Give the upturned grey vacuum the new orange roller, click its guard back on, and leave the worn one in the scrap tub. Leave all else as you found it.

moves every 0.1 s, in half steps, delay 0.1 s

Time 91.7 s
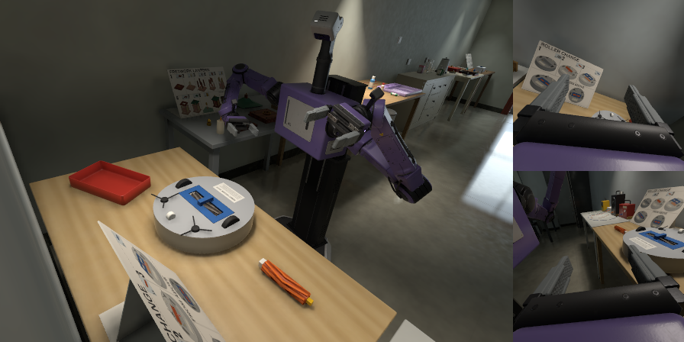C530 R504618528546507412412490453094e488582654 L548559405421507439440472575094e648617446

hold
B504500503
B515500511
B530501523
L494504494 B544501534
B555502541
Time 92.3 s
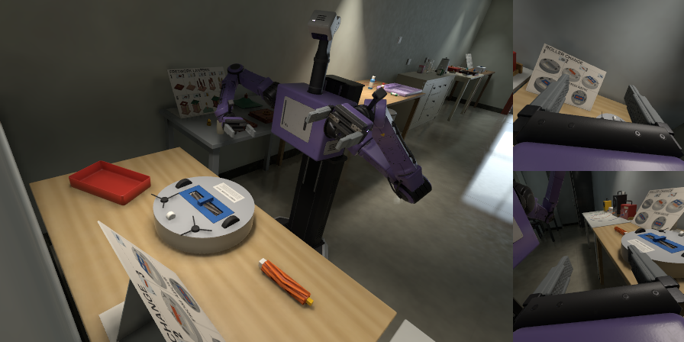C530 R498618519551507414415490448094e475582643 L549559398425507435436472571094e646617444

B562502545
R500500498 B564503548
B562503546
B555502542
B545501532
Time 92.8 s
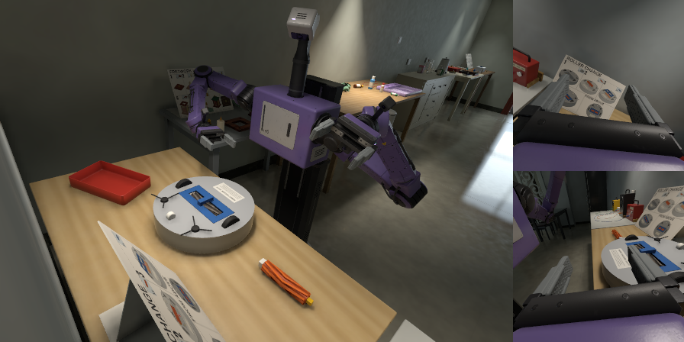C530 R481619486564507424424490435094e438582605 L550559375436507424425472560094e639617436

B532501523
B517500513
R504498506 L504496506
hold
hold
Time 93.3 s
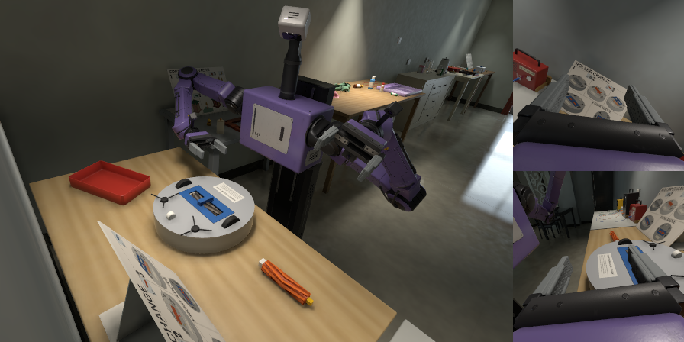C530 R477618477568507427427490432094e429582594 L551559369439507421423472557094e637617434

hold
hold
hold
hold
hold
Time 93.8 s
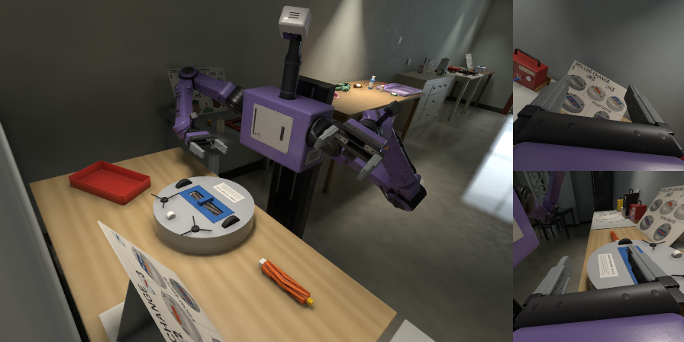C530 R477618477567507427427490432094e429582594 L551559369439507421423472557094e637617434

hold
R482502491510500506492 L482512507504502494500e506482498
R464502485520502515482 L463524517508504486494e510462492
R445502478531502523500 L435542530515508474500
R433502474539504527491 L411556539519512467496
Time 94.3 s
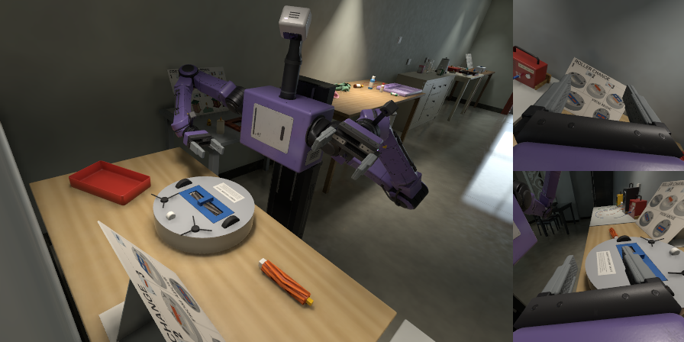C530 R473619475567516427428491432076e429576592 L547562371439513422422474557088e638612433

R427502472543506529500 L394566545523514461500
R423502469543506529490 L388572548525516459496
R423502469543506529500 L386576552525516457500
R423502471543506531490 L386578556525516455495
R423500473543504531500 L386580562525516457500
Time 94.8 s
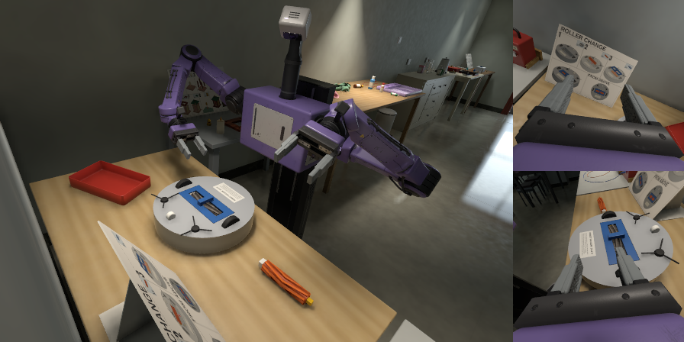C530 R459619470558548435427496432047e434552579 L526575380439541433423486562075e633592422

R423500473543504531493 L388582566523516457495
R429500476539504527500 L392586574523514461500
R441500478533504525500 L395588579521512465496
R458500487523504517500 L401590585519510471500
L407592591515510474496
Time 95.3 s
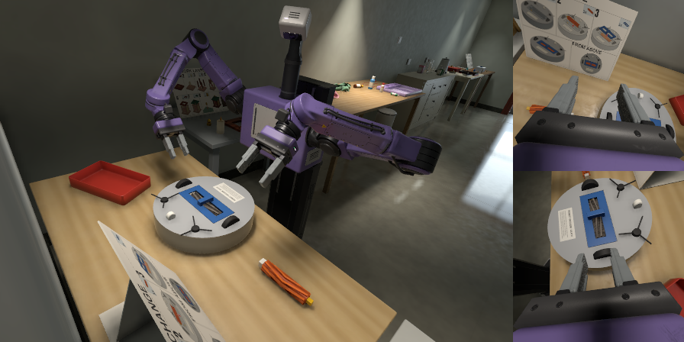C530 R446620465546572449426500433040e444537562 L505592393448566446426496567066e616570413

L415592595513510478500e387444476
L421594599511508482497
L429594604508506488500
L435596606506504492496
L438594608
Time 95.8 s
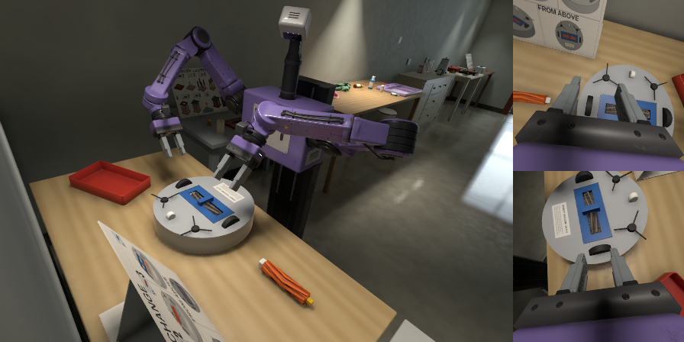C530 R445620465544574450425500434040e445536561 L489610411454575452428500570055e593560410

L442594610504502498496
R500500500 L444592608502502498500
L449586602
L457572585502502500500
L468554565502502500500
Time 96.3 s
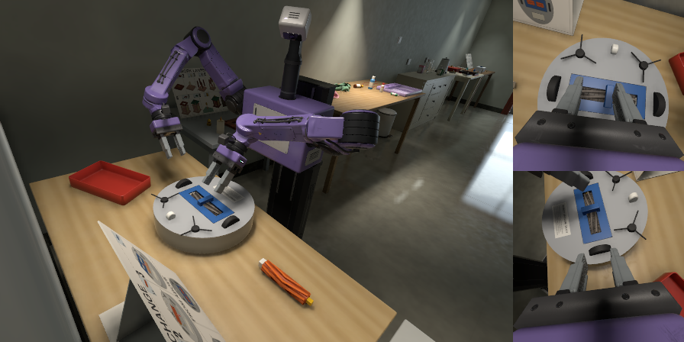C530 R445620465544574450425500434040e445536561 L479627431455576453429501570051e568559411

L481532539
hold
hold
hold
hold
L496512494500500500493
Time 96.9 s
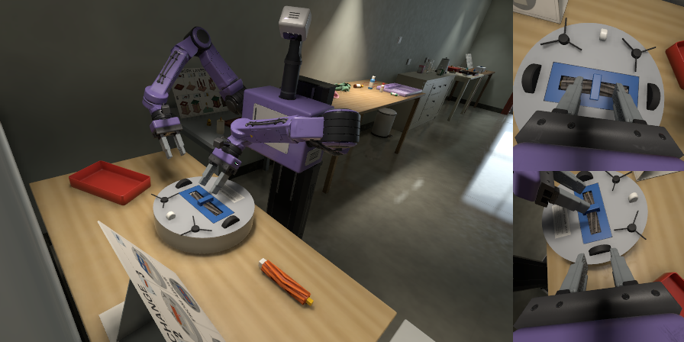C530 R445620465544574450425500434040e445537561 L476631436455577454429500570051e562560412

L490524490500500500485
L487538484
L485544481
L486544486
L492540492
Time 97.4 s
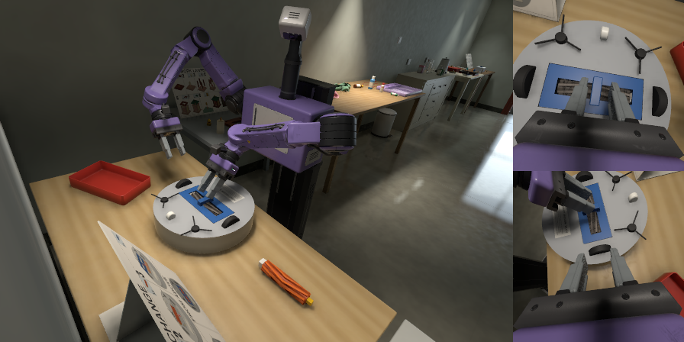C530 R445620465544574450425500434040e445537561 L474637433455577454429500570036e560563411

L496526496
hold
hold
L500500500500500500464
hold
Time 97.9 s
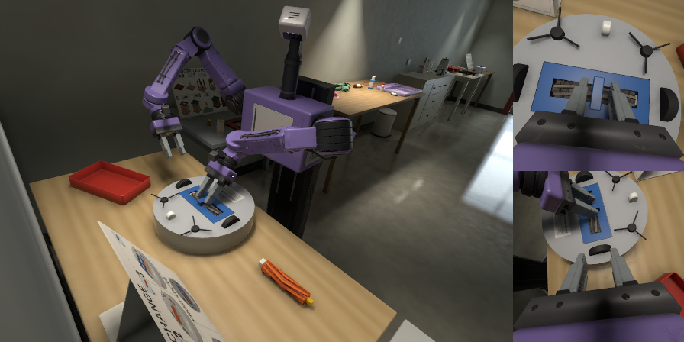C530 R445620465544574450425500434040e445537561 L473641433455577454429500570028e559565411

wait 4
L500492500
L500482500
L500468500
L502454500
L502440492500498500500
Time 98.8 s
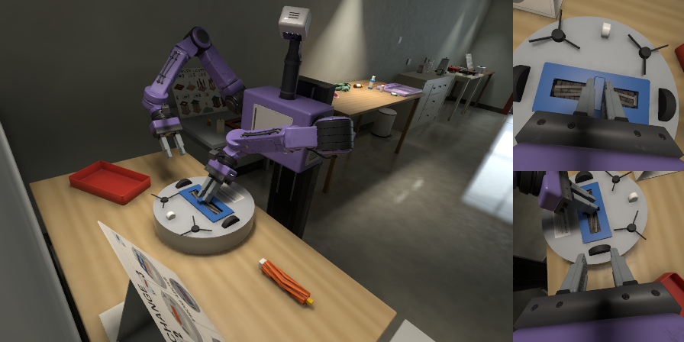C530 R445620465544574450425500434040e445537561 L473638433455577454429500570017e560563411

L505424476500496500500
L512422442500490500500
R502500498 L519432407500484500500
R514506486500498500500 L526448377500480500500
R529514471502498502500 L529462359500476500500
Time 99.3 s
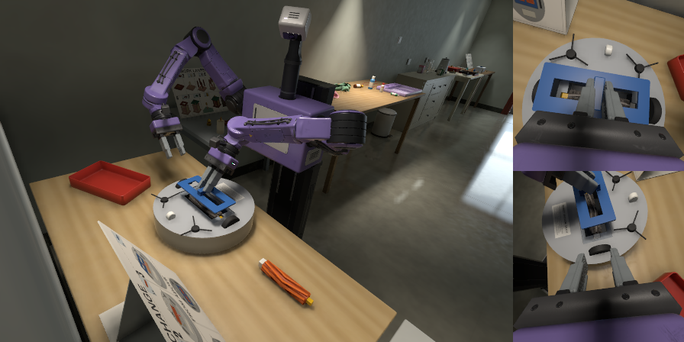C530 R445620465544574450425500434040e445537561 L475625424457577452425500567017e570559410

R552524448502496502500 L529468351500474500500
R570532426502494504500 L529472349500472500500
R587538413502494504500 L529472349500472500500
R595542405504494504500 L527472351498472500500
R595544403504494502500 L527472355498472500500
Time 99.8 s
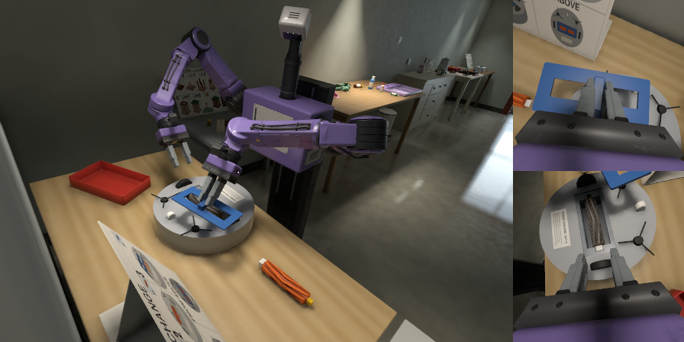C530 R456625454544576452427500431040e446537546 L481619396466577446415500553017e581561408

R591542407502494502500 L524472365498474500500
R577536422502494502500 L520476387498478500500
R560526442 L515482416500482500500
R537516465 L508488450
L505492476
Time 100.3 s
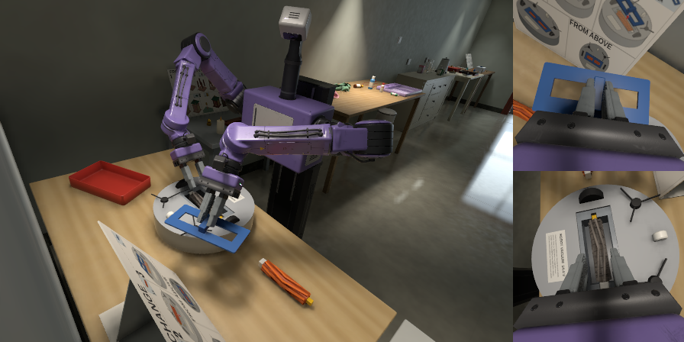C530 R471632438545578456430500429040e450540529 L485615373475577441408500539017e582562408

hold
L500498498
hold
hold
R508510494
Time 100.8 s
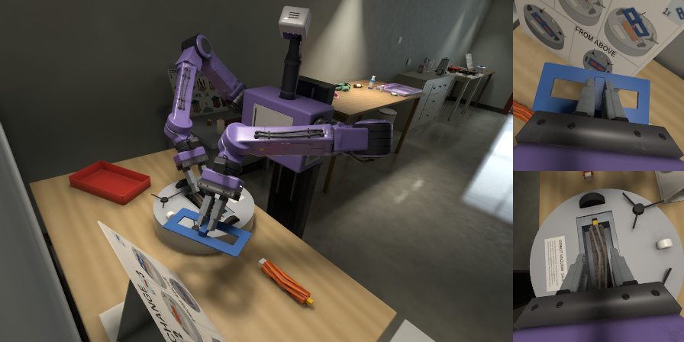C530 R473633437545578456430500429040e450540528 L485614371476577441407500538017e582562408

R514522486
R523538481
R525550479
R521556483
R512558490
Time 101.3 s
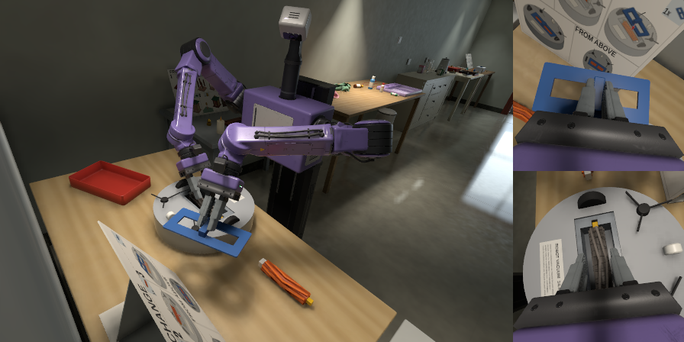C530 R476639434545578456430500429040e450544523 L485614371476577441407500538017e582562407

R504554496
R502546500
R500532500
hold
hold
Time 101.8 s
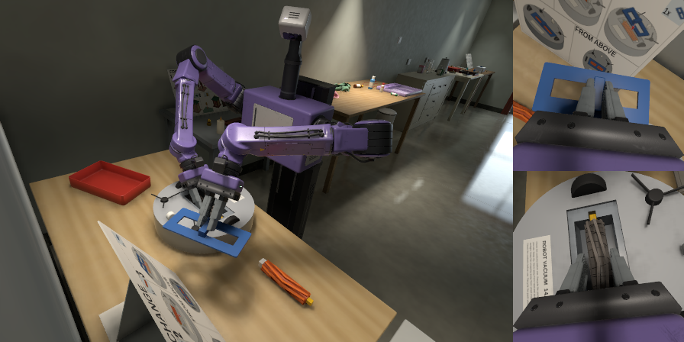C530 R477648433545578456430500429040e448549520 L485614371476577441407500538017e582562407

R500502500500502500460
hold
hold
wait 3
R500480502
R500460502
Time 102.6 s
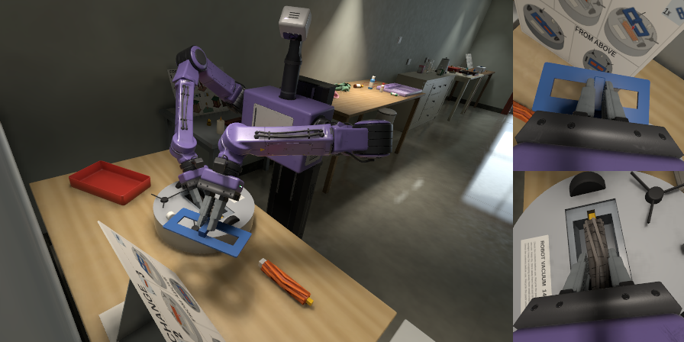C530 R477648433545578456429500429034e448549520 L485614371476577441407500538017e582562407

R500432502e515464527
R496414502
R480402507500498500500
R456402515500496500500
R421422525
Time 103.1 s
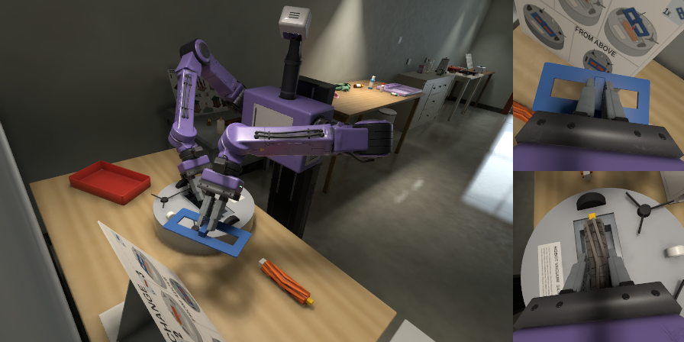C530 R476634434545578455429500429034e451541526 L485614371476577441407500538017e582562407

R393446535500494500500
R373472540500494500500
R363488544500492500500
R360498545500492500500
R360504549500492500500
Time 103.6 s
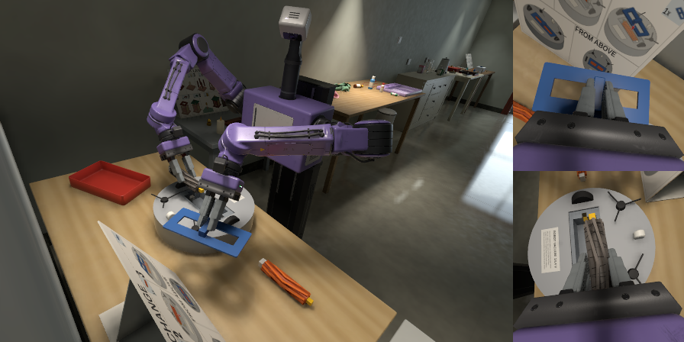C530 R455625440547577457432500426034e444542535 L485614371476577441407500538017e582562407

R360508551
R362514556500494500500
R362516556500494500500
R364520558500494500500
R366524560502494500500
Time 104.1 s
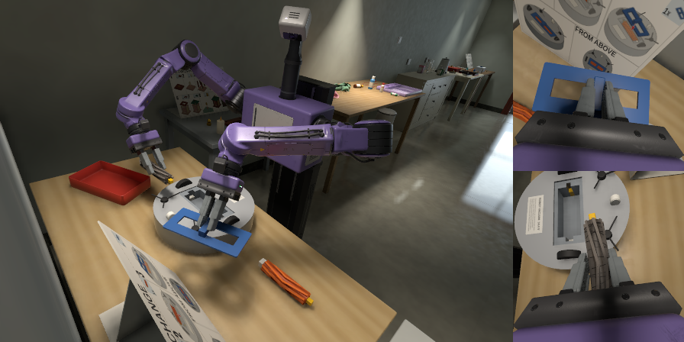C530 R428627450549577459436500423034e435550540 L485614371476577441407500538017e582562407

R368528562500494502500
R370530564500494502500
R372532566500494502500
R376532564500494500500
R384530560
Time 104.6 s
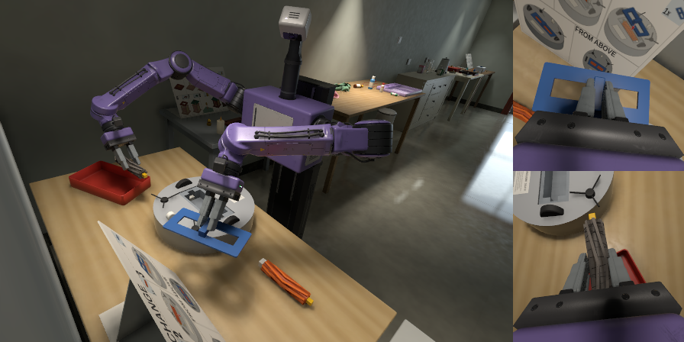C530 R403632461550577461439500421034e428562540 L485614371476577441407500538017e582562407

R406526549500496500500
R429520536
R457512521500498502500
hold
hold
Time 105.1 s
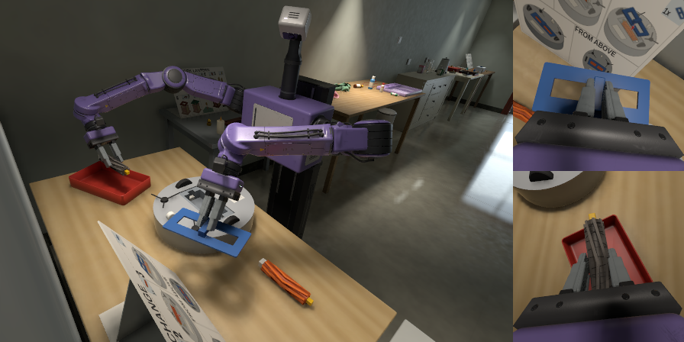C530 R387637469551577462441500419034e424573538 L485614371476577441407500538017e582562407

hold
hold
R502514502
R502532502
R504560502502500500500
R502578502
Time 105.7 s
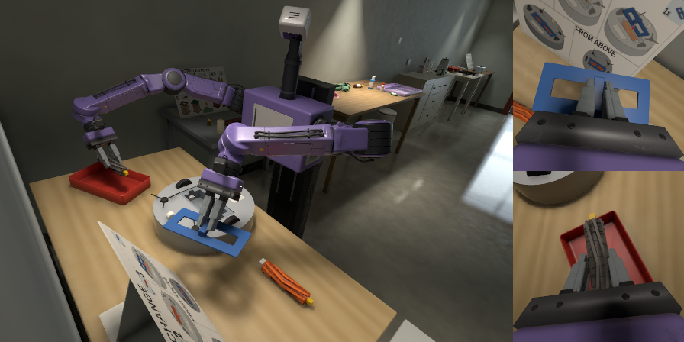C530 R386639470551577462441499419034e424575537 L485614371476577441407500538017e582562407

R502584502
R500574502
R500558500
R500544500
R500528500
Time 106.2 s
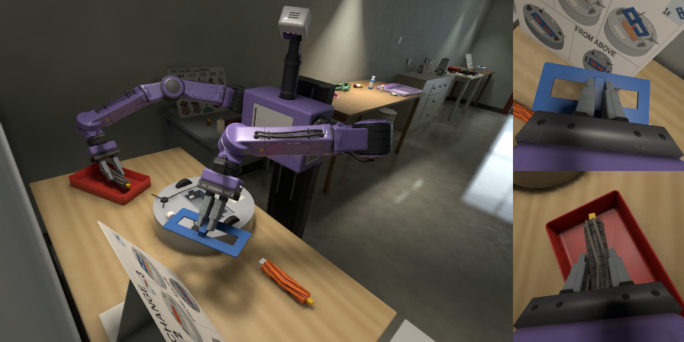C530 R387654470551578463441500419034e423582535 L485614371476577441407500538017e582562407

hold
R500504500
hold
hold
R500500500500500500532
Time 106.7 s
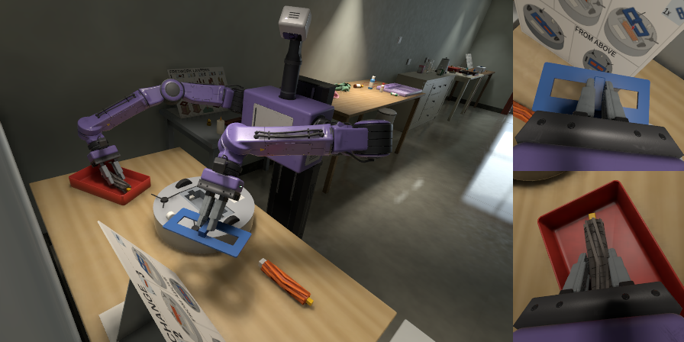C530 R387656470551578463441500419034e423583535 L485614371476577441407500538017e582562407

R500500500
hold
hold
R502488500
R502468500
R502438500
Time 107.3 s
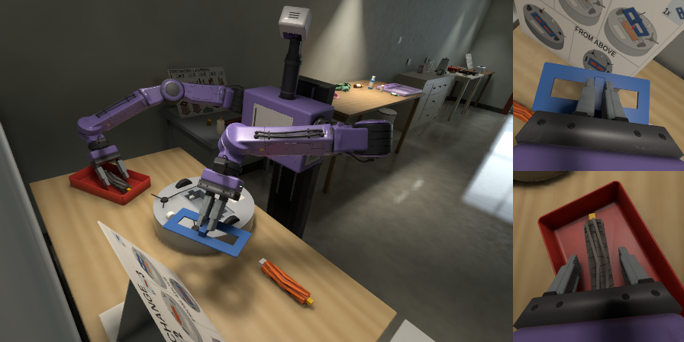C530 R387655470551578463441500419066e424583535 L485614371476577441407500538017e582562407

R502406500
R512388486500504500500
R527382463500510500500
R548400438500516498500
R567432414498522498500
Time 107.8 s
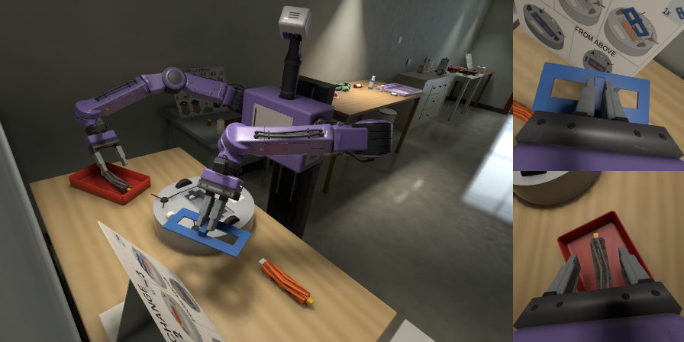C530 R390636466549578461438500422066e426570538 L485614371476577441407500538017e582562407

R571462408498522498500e522448493
R563484420498520498500
R544494443500516500500
R525498469
hold
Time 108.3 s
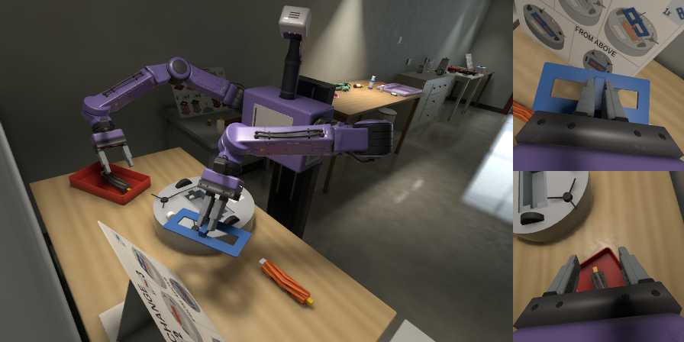C530 R401631452544577455429500430066e429562536 L485614371476577441407500538017e582562407

hold
hold
hold
B500500503
B499500513
B497500528
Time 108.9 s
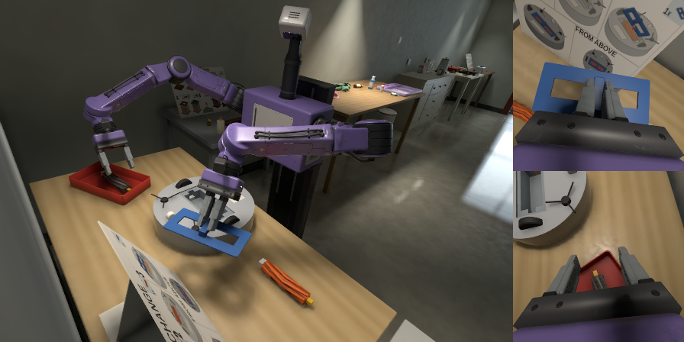C530 R402631450545577455429500430066e429561535 L487614370477577441407500537017e583562408

R502498496 L504500498 B495500544
B494500556
R506498496500498500500 L506498498 B494500566
L504498500 B493500573
L502498500500498500500 B492499577
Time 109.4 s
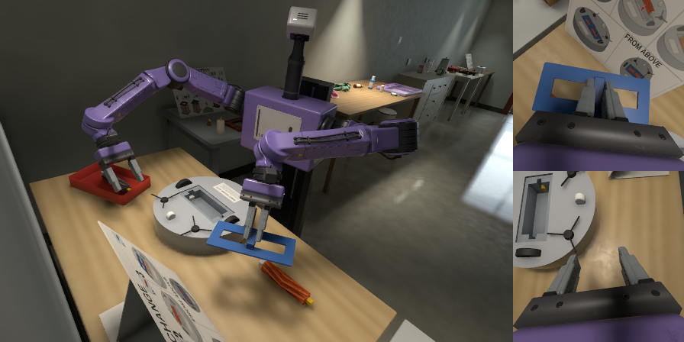C530 R423631424553577465445500417066e433562512 L522614363489577437402500517017e609562420

R502500500 B492499578
R502498500 L504498502 B493499576
B493499571
B494500563
R498500502 L498500502 B495500551
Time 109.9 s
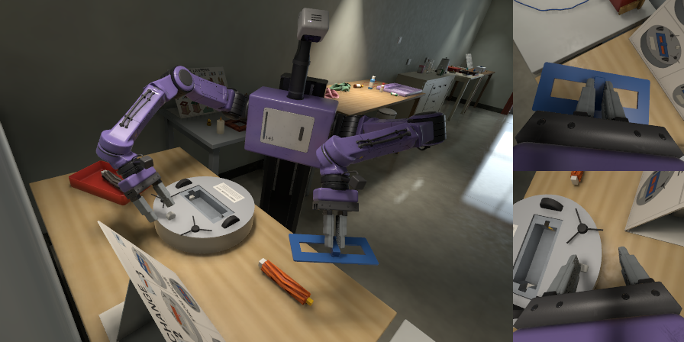C530 R457631398560577480468500405066e443562486 L569614365506577436400500491017e637562442

L496498502 B497500538
R496500502 B498500524
R494500502 L494500500
L494500498
hold
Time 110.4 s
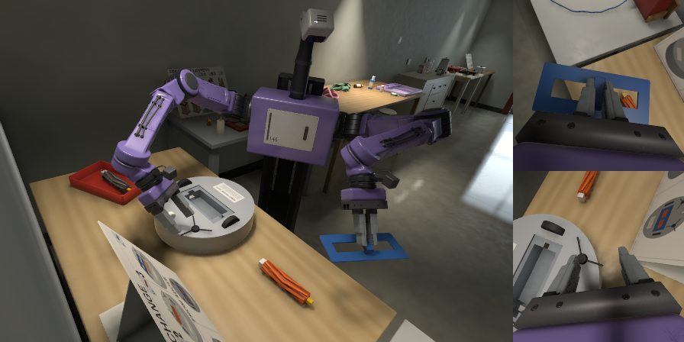C530 R467631392562577485476500403066e447562479 L581614368511577437401500483017e644562450

R498500502
R500500502500502500500
L502500502498502500500
R500500500
hold
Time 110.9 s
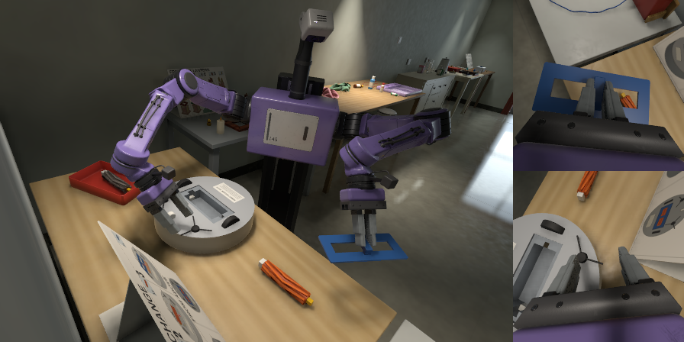C530 R467631392561577484475500403066e447562479 L581614368510577437401500484017e644562449

L500498500500500500500
hold
hold
hold
R518502497500504500500
R538506491500508500500
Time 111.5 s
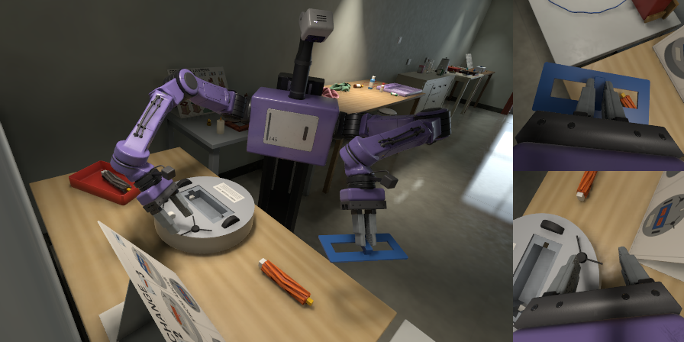C530 R467631392561577484474500403066e447562479 L581614368510577437401500484017e644562449

R573510482500516500500
R599514475500520500500
R619518468500526500500
R631520466500528500500
R637520464498530500500
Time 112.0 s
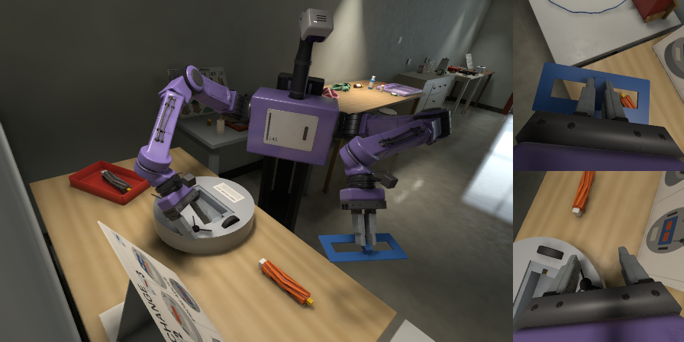C530 R485634388559577476462501407066e454557477 L581614368510577437401500484017e644562449

R639520465498530500500
R639522465498530500500
R639522465498530500500
R639522465498530500500
R639520465498530500500
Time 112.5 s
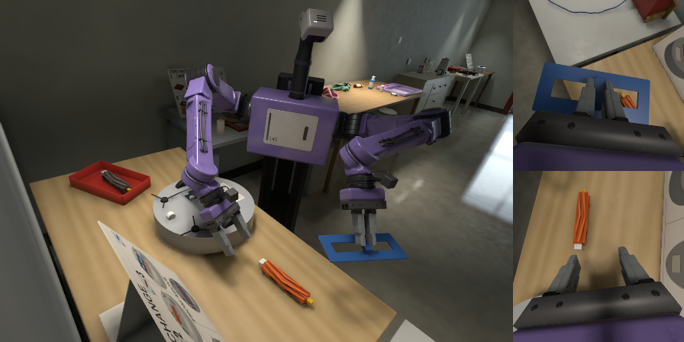C530 R512638381553577465445500417066e469554472 L581614368510577437401500484017e644562449

R635520466500530500500
R627518470500528498500
R605516475498522498500
R579512481498516498500
R548508488498510500500
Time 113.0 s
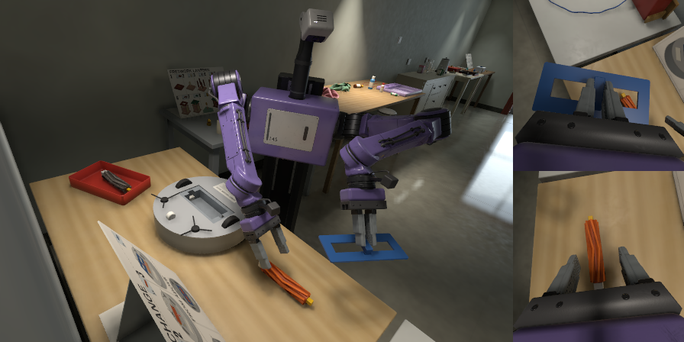C530 R534642375547577457432500427066e488556468 L581614368510577437401500484017e644562449

hold
hold
hold
R500498500
hold
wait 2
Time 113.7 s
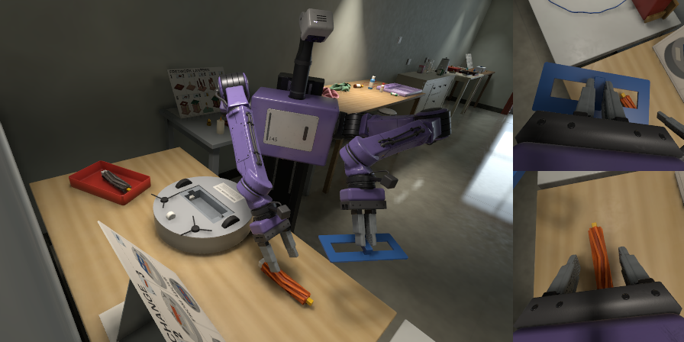C530 R537642374545577455430500429066e491556467 L581614368510577437401500484017e644562449

R506518494500498500497
R514538488
R521560485500496498500
R521570483500496498500
R516570489
R510560494
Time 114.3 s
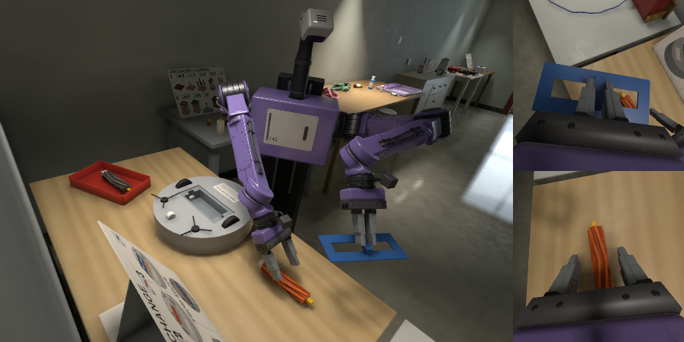C530 R540651372547577456431500427063e492565463 L581614368510577437401500484017e644562449

R504542498
hold
hold
hold
hold
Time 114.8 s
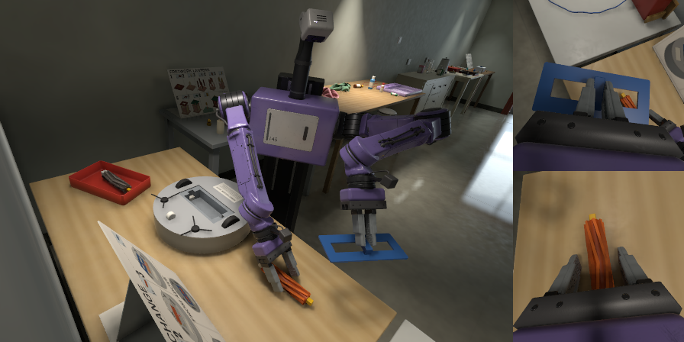C530 R541657372547577456432500427063e492569462 L581614368510577437401500484017e644562449

R500500500500498500460
R500500500500498500460
R500498500500500500460
R500498500500500500490
R500496500500500500490
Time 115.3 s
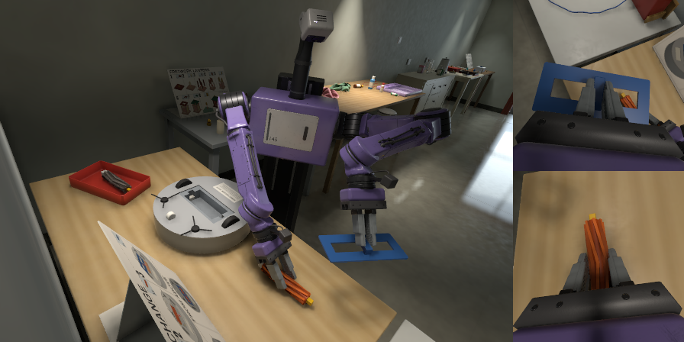C530 R541657371547577456432500427034e492569462 L581614368510577437401500484017e644562449

R500482500500500500490
R500462502
R500430504
R500406514500498500500
R501390534500490500500
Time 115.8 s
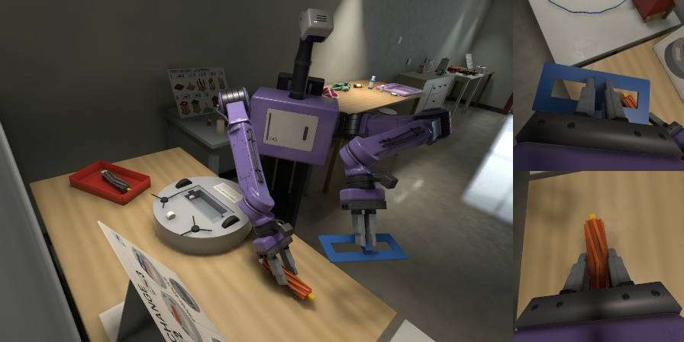C530 R541649372547576456432500427034e492563464 L581614368510577437401500484017e644562449

R502392560500480500500
R503408592500470500500
R504428616502462500500
R504446634502454500500
R505456642502452500500
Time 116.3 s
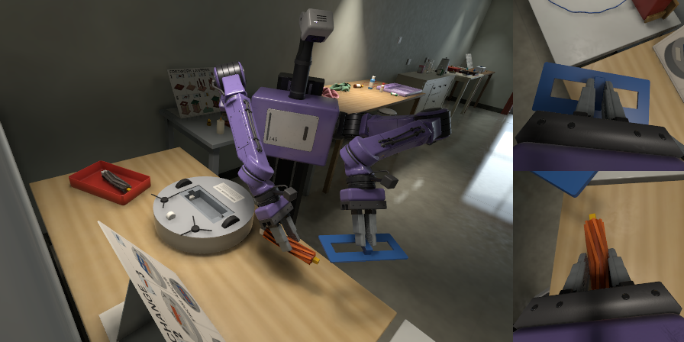C530 R541632388554577465446500416034e485547474 L581614368510577437401500484017e644562449

R505464640502452500500e428452556
R506468632502454500500e436460552
R502474610502462500500
R501480584502470500500
R502488552
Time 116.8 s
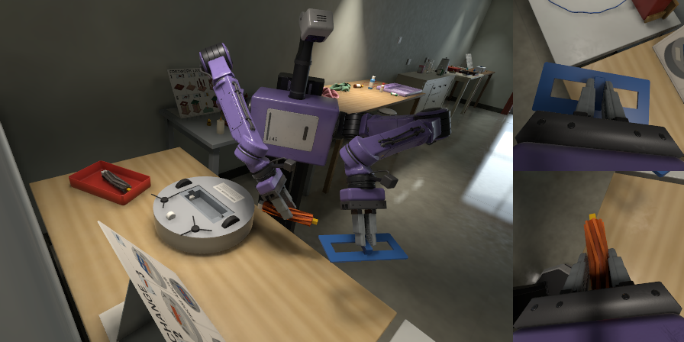C530 R542627410561577480469500405034e475540482 L581614368510577437401500484017e644562449

R501494526500490500500
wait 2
R500500502
hold
B500500499
B501500493
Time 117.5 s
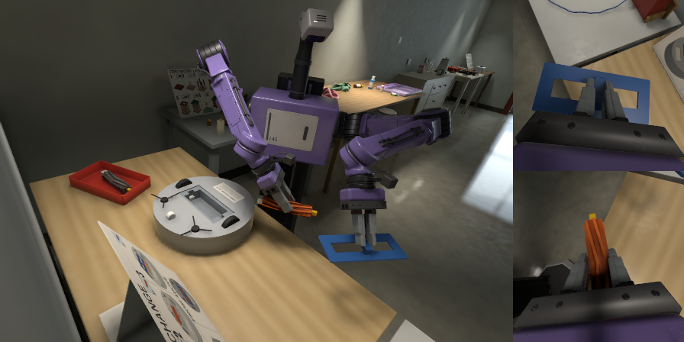C530 R542626415562577484475500403034e472538485 L581614368510577437401500484017e644562449

B502500480
R498500500 L498500500 B503500465
L494500500 B505500450
R494500500 B506500439
B507500430
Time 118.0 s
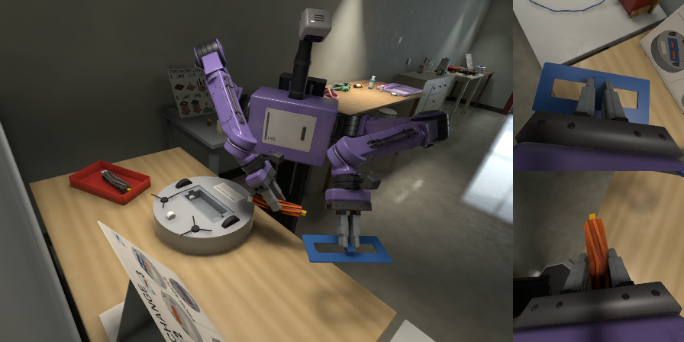C530 R528626415560577477465500406034e466538494 L562614364503577436400500495017e631562436

L496500500 B507499425
R498498502 B508499421
B508499421
B507499425
B507500431
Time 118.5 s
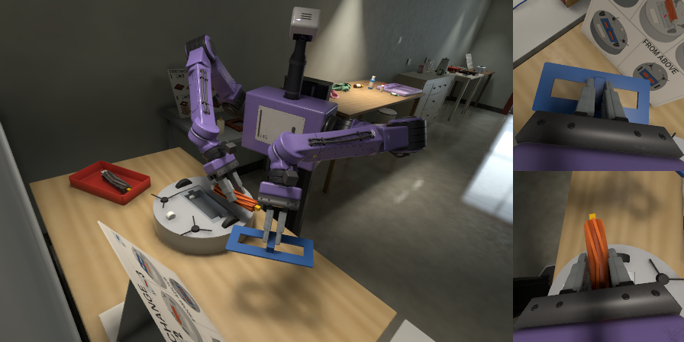C530 R495626422552577462441500419034e456538515 L514614364486577437402500521017e600562415

B506500440
B505500451
R504500500 L504498500 B503500465
L504498500 B502500480
L506498500
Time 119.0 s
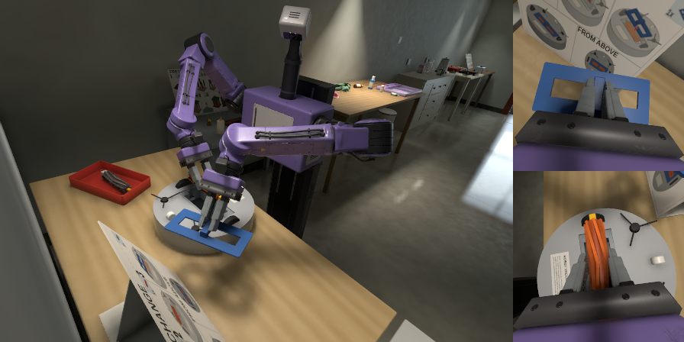C530 R476626431545577454428500431034e453538528 L485614371476577440407500538017e581562408

R504500498 L506500498
hold
hold
R500500500
hold
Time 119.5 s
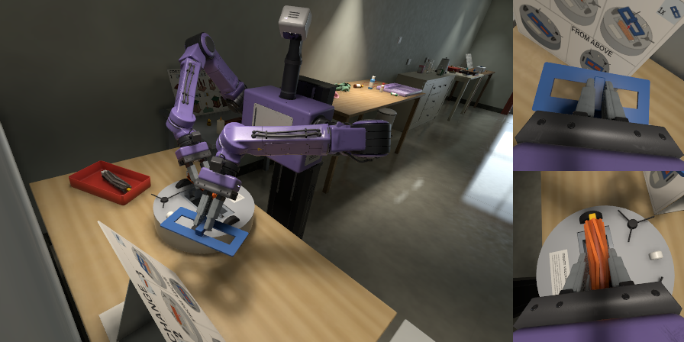C530 R475626432544577453427500431034e454538528 L483614371475577441408500539017e580562407

hold
R508510504500496500500
R514522508500494500500
R514548508
R510568506
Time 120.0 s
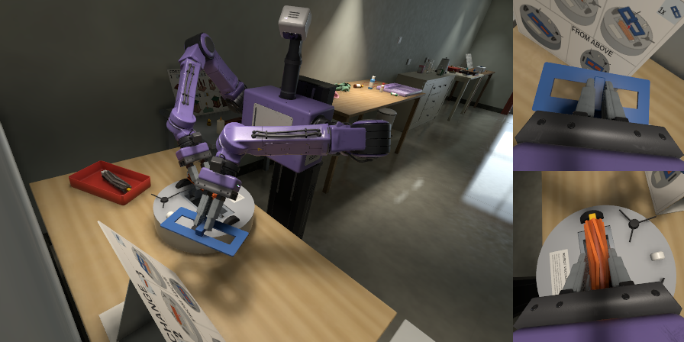C530 R477628433545577454429500430034e453539527 L483614371475577441408500539017e580562407

R504574502
R500566502
R500544500
hold
R500508500
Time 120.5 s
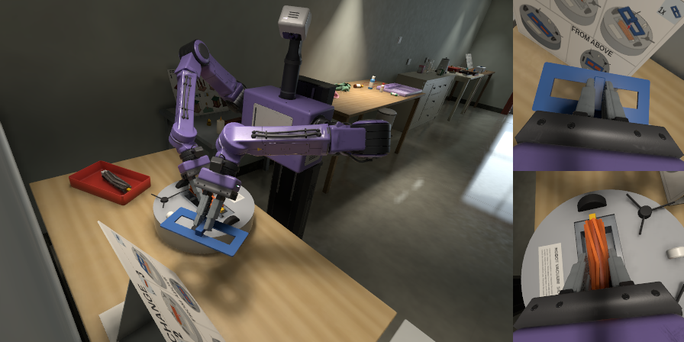C530 R477640433545577455429500429034e449545523 L483614371475577441408500539017e580562407

hold
hold
hold
R500504502
R500508502500498500500
R500512502
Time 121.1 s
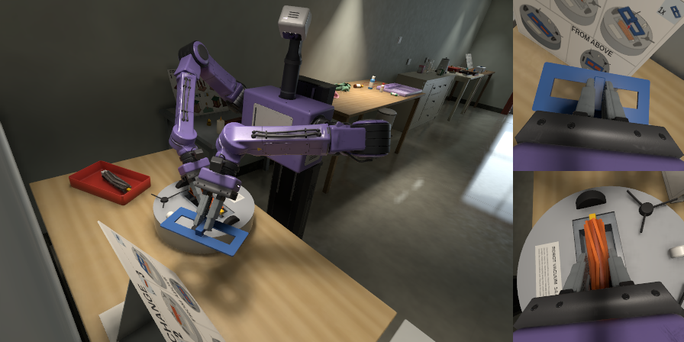C530 R477641433545577455429500429034e449545523 L483614371475577441408500539017e580562407

R498514500
R498514500
R500514500
R500514502
R500514502
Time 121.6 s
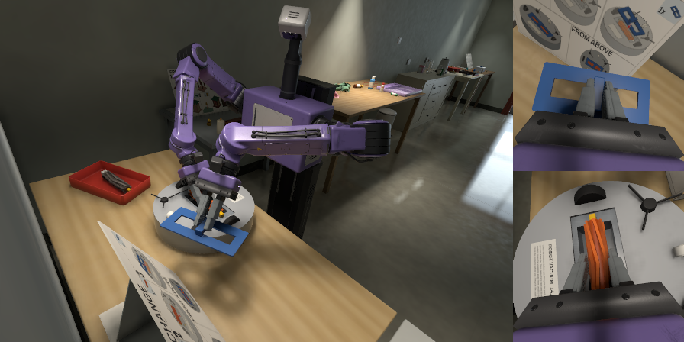C530 R477643433546577455430500429034e448547522 L483614371475577441408500539017e580562407

R500514500
R500514500
R500514500
R500514500
R500514502
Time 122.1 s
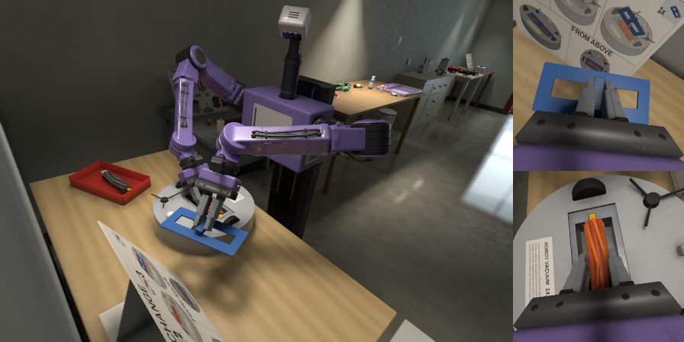C530 R477646433546577455430500429034e447549521 L483614371475577441408500539017e580562407

R500514500
hold
hold
hold
R500502502500500500510
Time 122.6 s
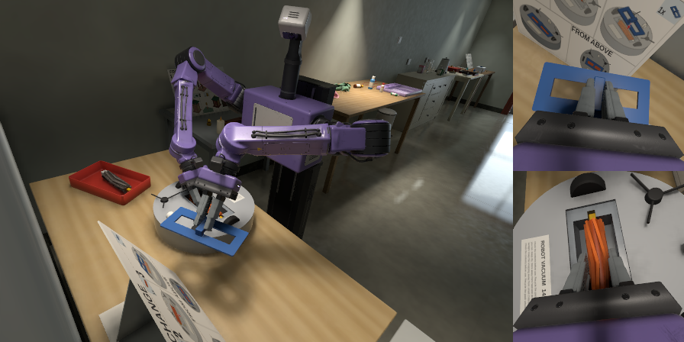C530 R477648433546577455430500429034e446550521 L483614372475577441408500539017e580562407

R500502502500500500506
hold
hold
hold
R502484500
R500462500
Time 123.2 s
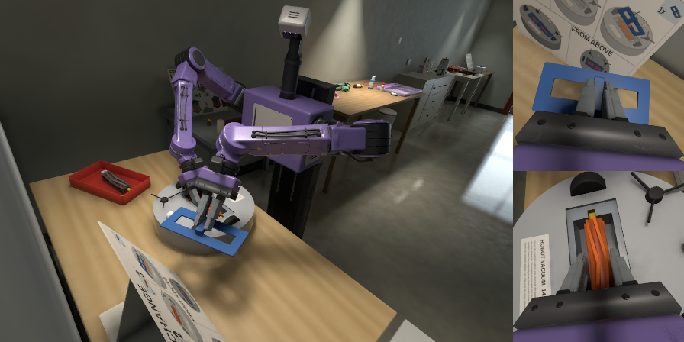C530 R477648433546576455430500429040e446550521 L483614371475577441408500539017e580562407

R500434500
R498410502500500500507
R480400511500506500500 L499502516500504500500
R457398525498514500518 L497506536500508500500
R423420543496524498500 L494512570500514500500
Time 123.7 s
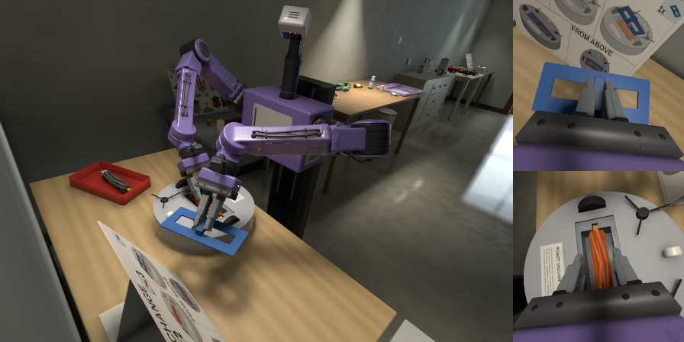C530 R476634434545577454429500430059e450543525 L483614372475577441408500539017e580562407

R396446561494532496513 L491518600500520500500
R376472572494538496500 L486522624500524500500
R367486576494542496511 L483526638500526500500
R367492576496542496500 L481528643502526500500
R372494572496540496505 L481528647502526498500
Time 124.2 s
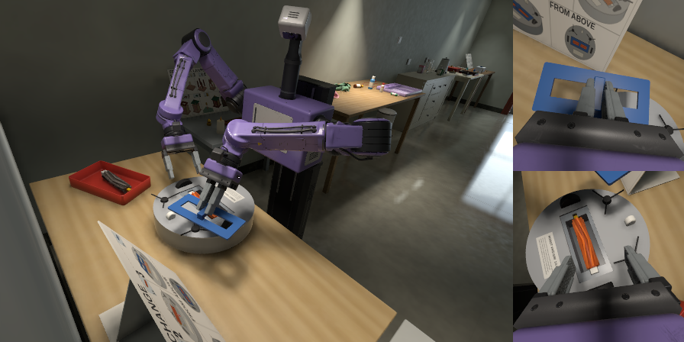C530 R455625445535574442415499448083e447536543 L481618392467576445414500551017e581561407

R390496562496534498500 L479528647502526498500
R414498549496526498500 L475526647500526500500
R443500532498518500500 L473530643500524500500
L476538635502522500500
L480554609502518500500
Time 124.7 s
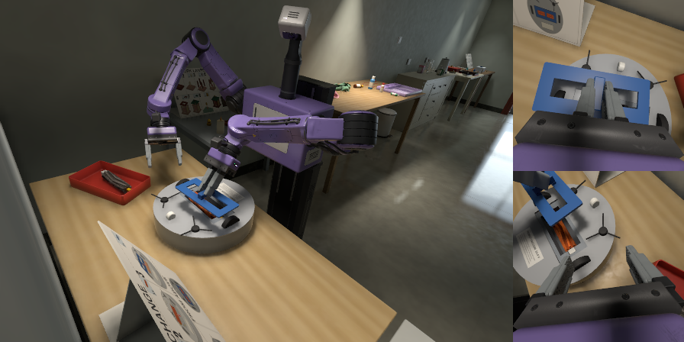C530 R436625456524571434406500466088e444537557 L476624423458576451425500566017e569558410

L485570578502514500500
L490574546
L495570522
L500550508
hold
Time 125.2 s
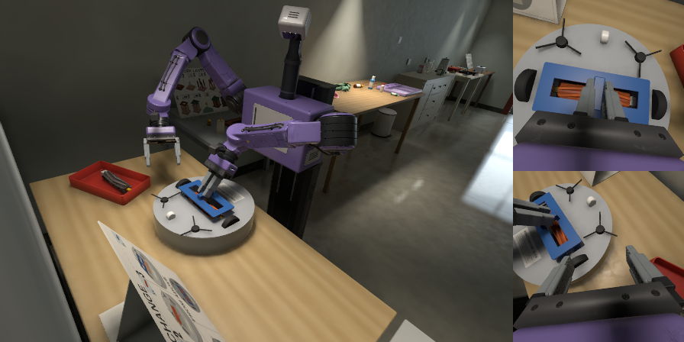C530 R436625456523572434406500466088e445537557 L474637433455577455429500570017e560562410

hold
hold
hold
L500506500
L500512500
L500518500
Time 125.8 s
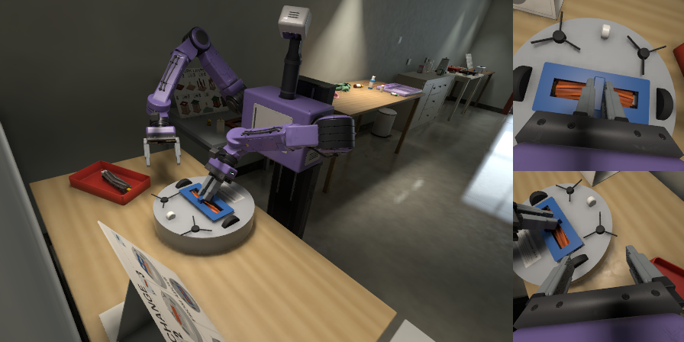C530 R436625456523572434406500466088e445537557 L474639433455577455429500570017e559563410

L500518500
L500520500
L500518500
L500520500
L500522500
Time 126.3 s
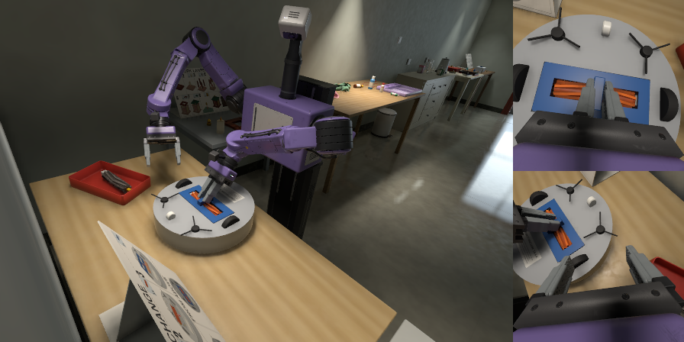C530 R436624456523572434406499466088e445537557 L474641433455577454429500570017e558564410

L500522500
hold
L500514500
L500508500
L500502500
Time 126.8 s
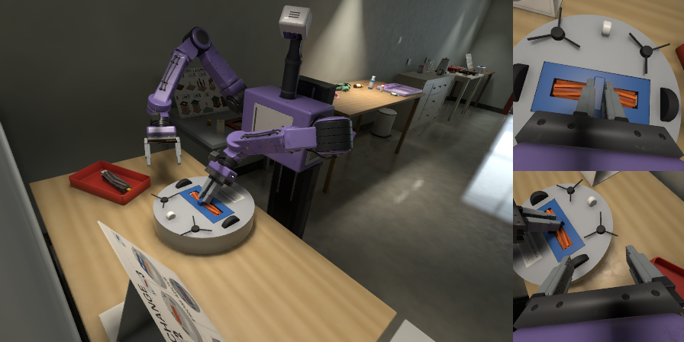C530 R436624456523572434406499466088e444537557 L474641433454576454429500570017e558564410

L500496500
hold
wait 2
L500494500500500498500
hold
hold
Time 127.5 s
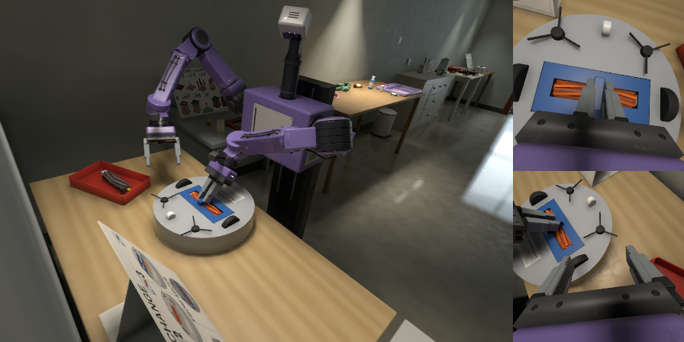C530 R436625456523572434406500466088e445537557 L474641433455577454429500570017e558564410

hold
L500496500500500500533
hold
L506484504
L508462508500500498514
L515424517
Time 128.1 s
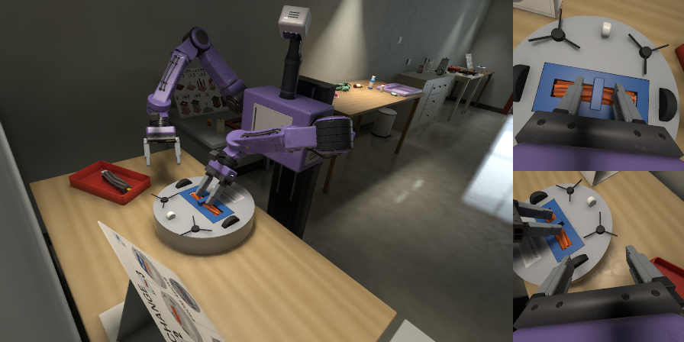C530 R436625456523572434406500466088e445537557 L474639433455577454429500570062e559563410

L523396523500500498517
L531376529
L533374531500500500507
L529392529
L523418523
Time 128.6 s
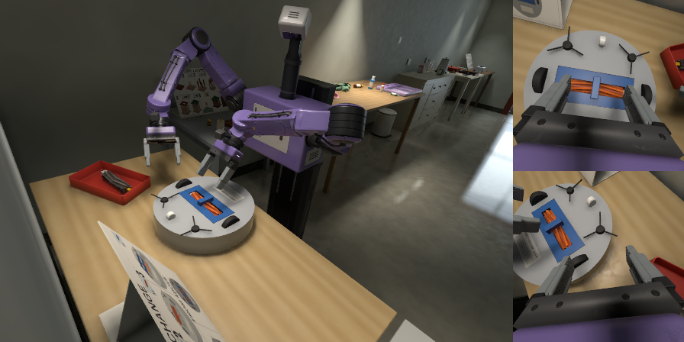C530 R436625456523572434406500466088e445537557 L478619438455577454429500570088e568553413

L514450514
hold
L502490502
hold
hold
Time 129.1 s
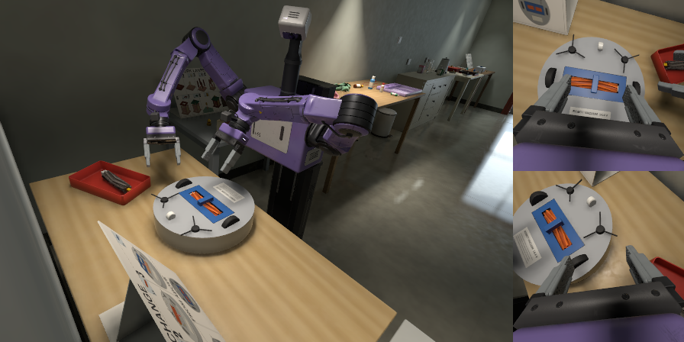C530 R436625456523572434406500466088e445537557 L481611440455577454429500570088e570551414

hold
hold
hold
hold
hold
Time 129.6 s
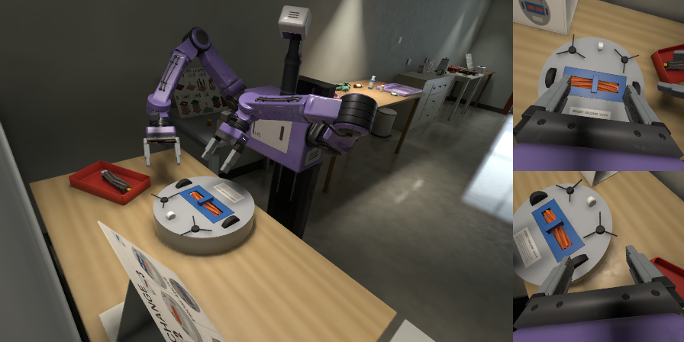C530 R436625456523572434406500466088e445537557 L481611440455577454429500570088e570551414

hold
hold
hold
hold
hold
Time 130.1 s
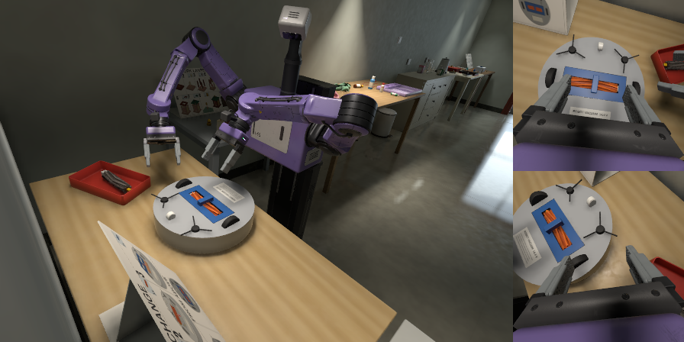C530 R436625456523572434406500466088e445537557 L481611440455577454429500570088e570551414

done
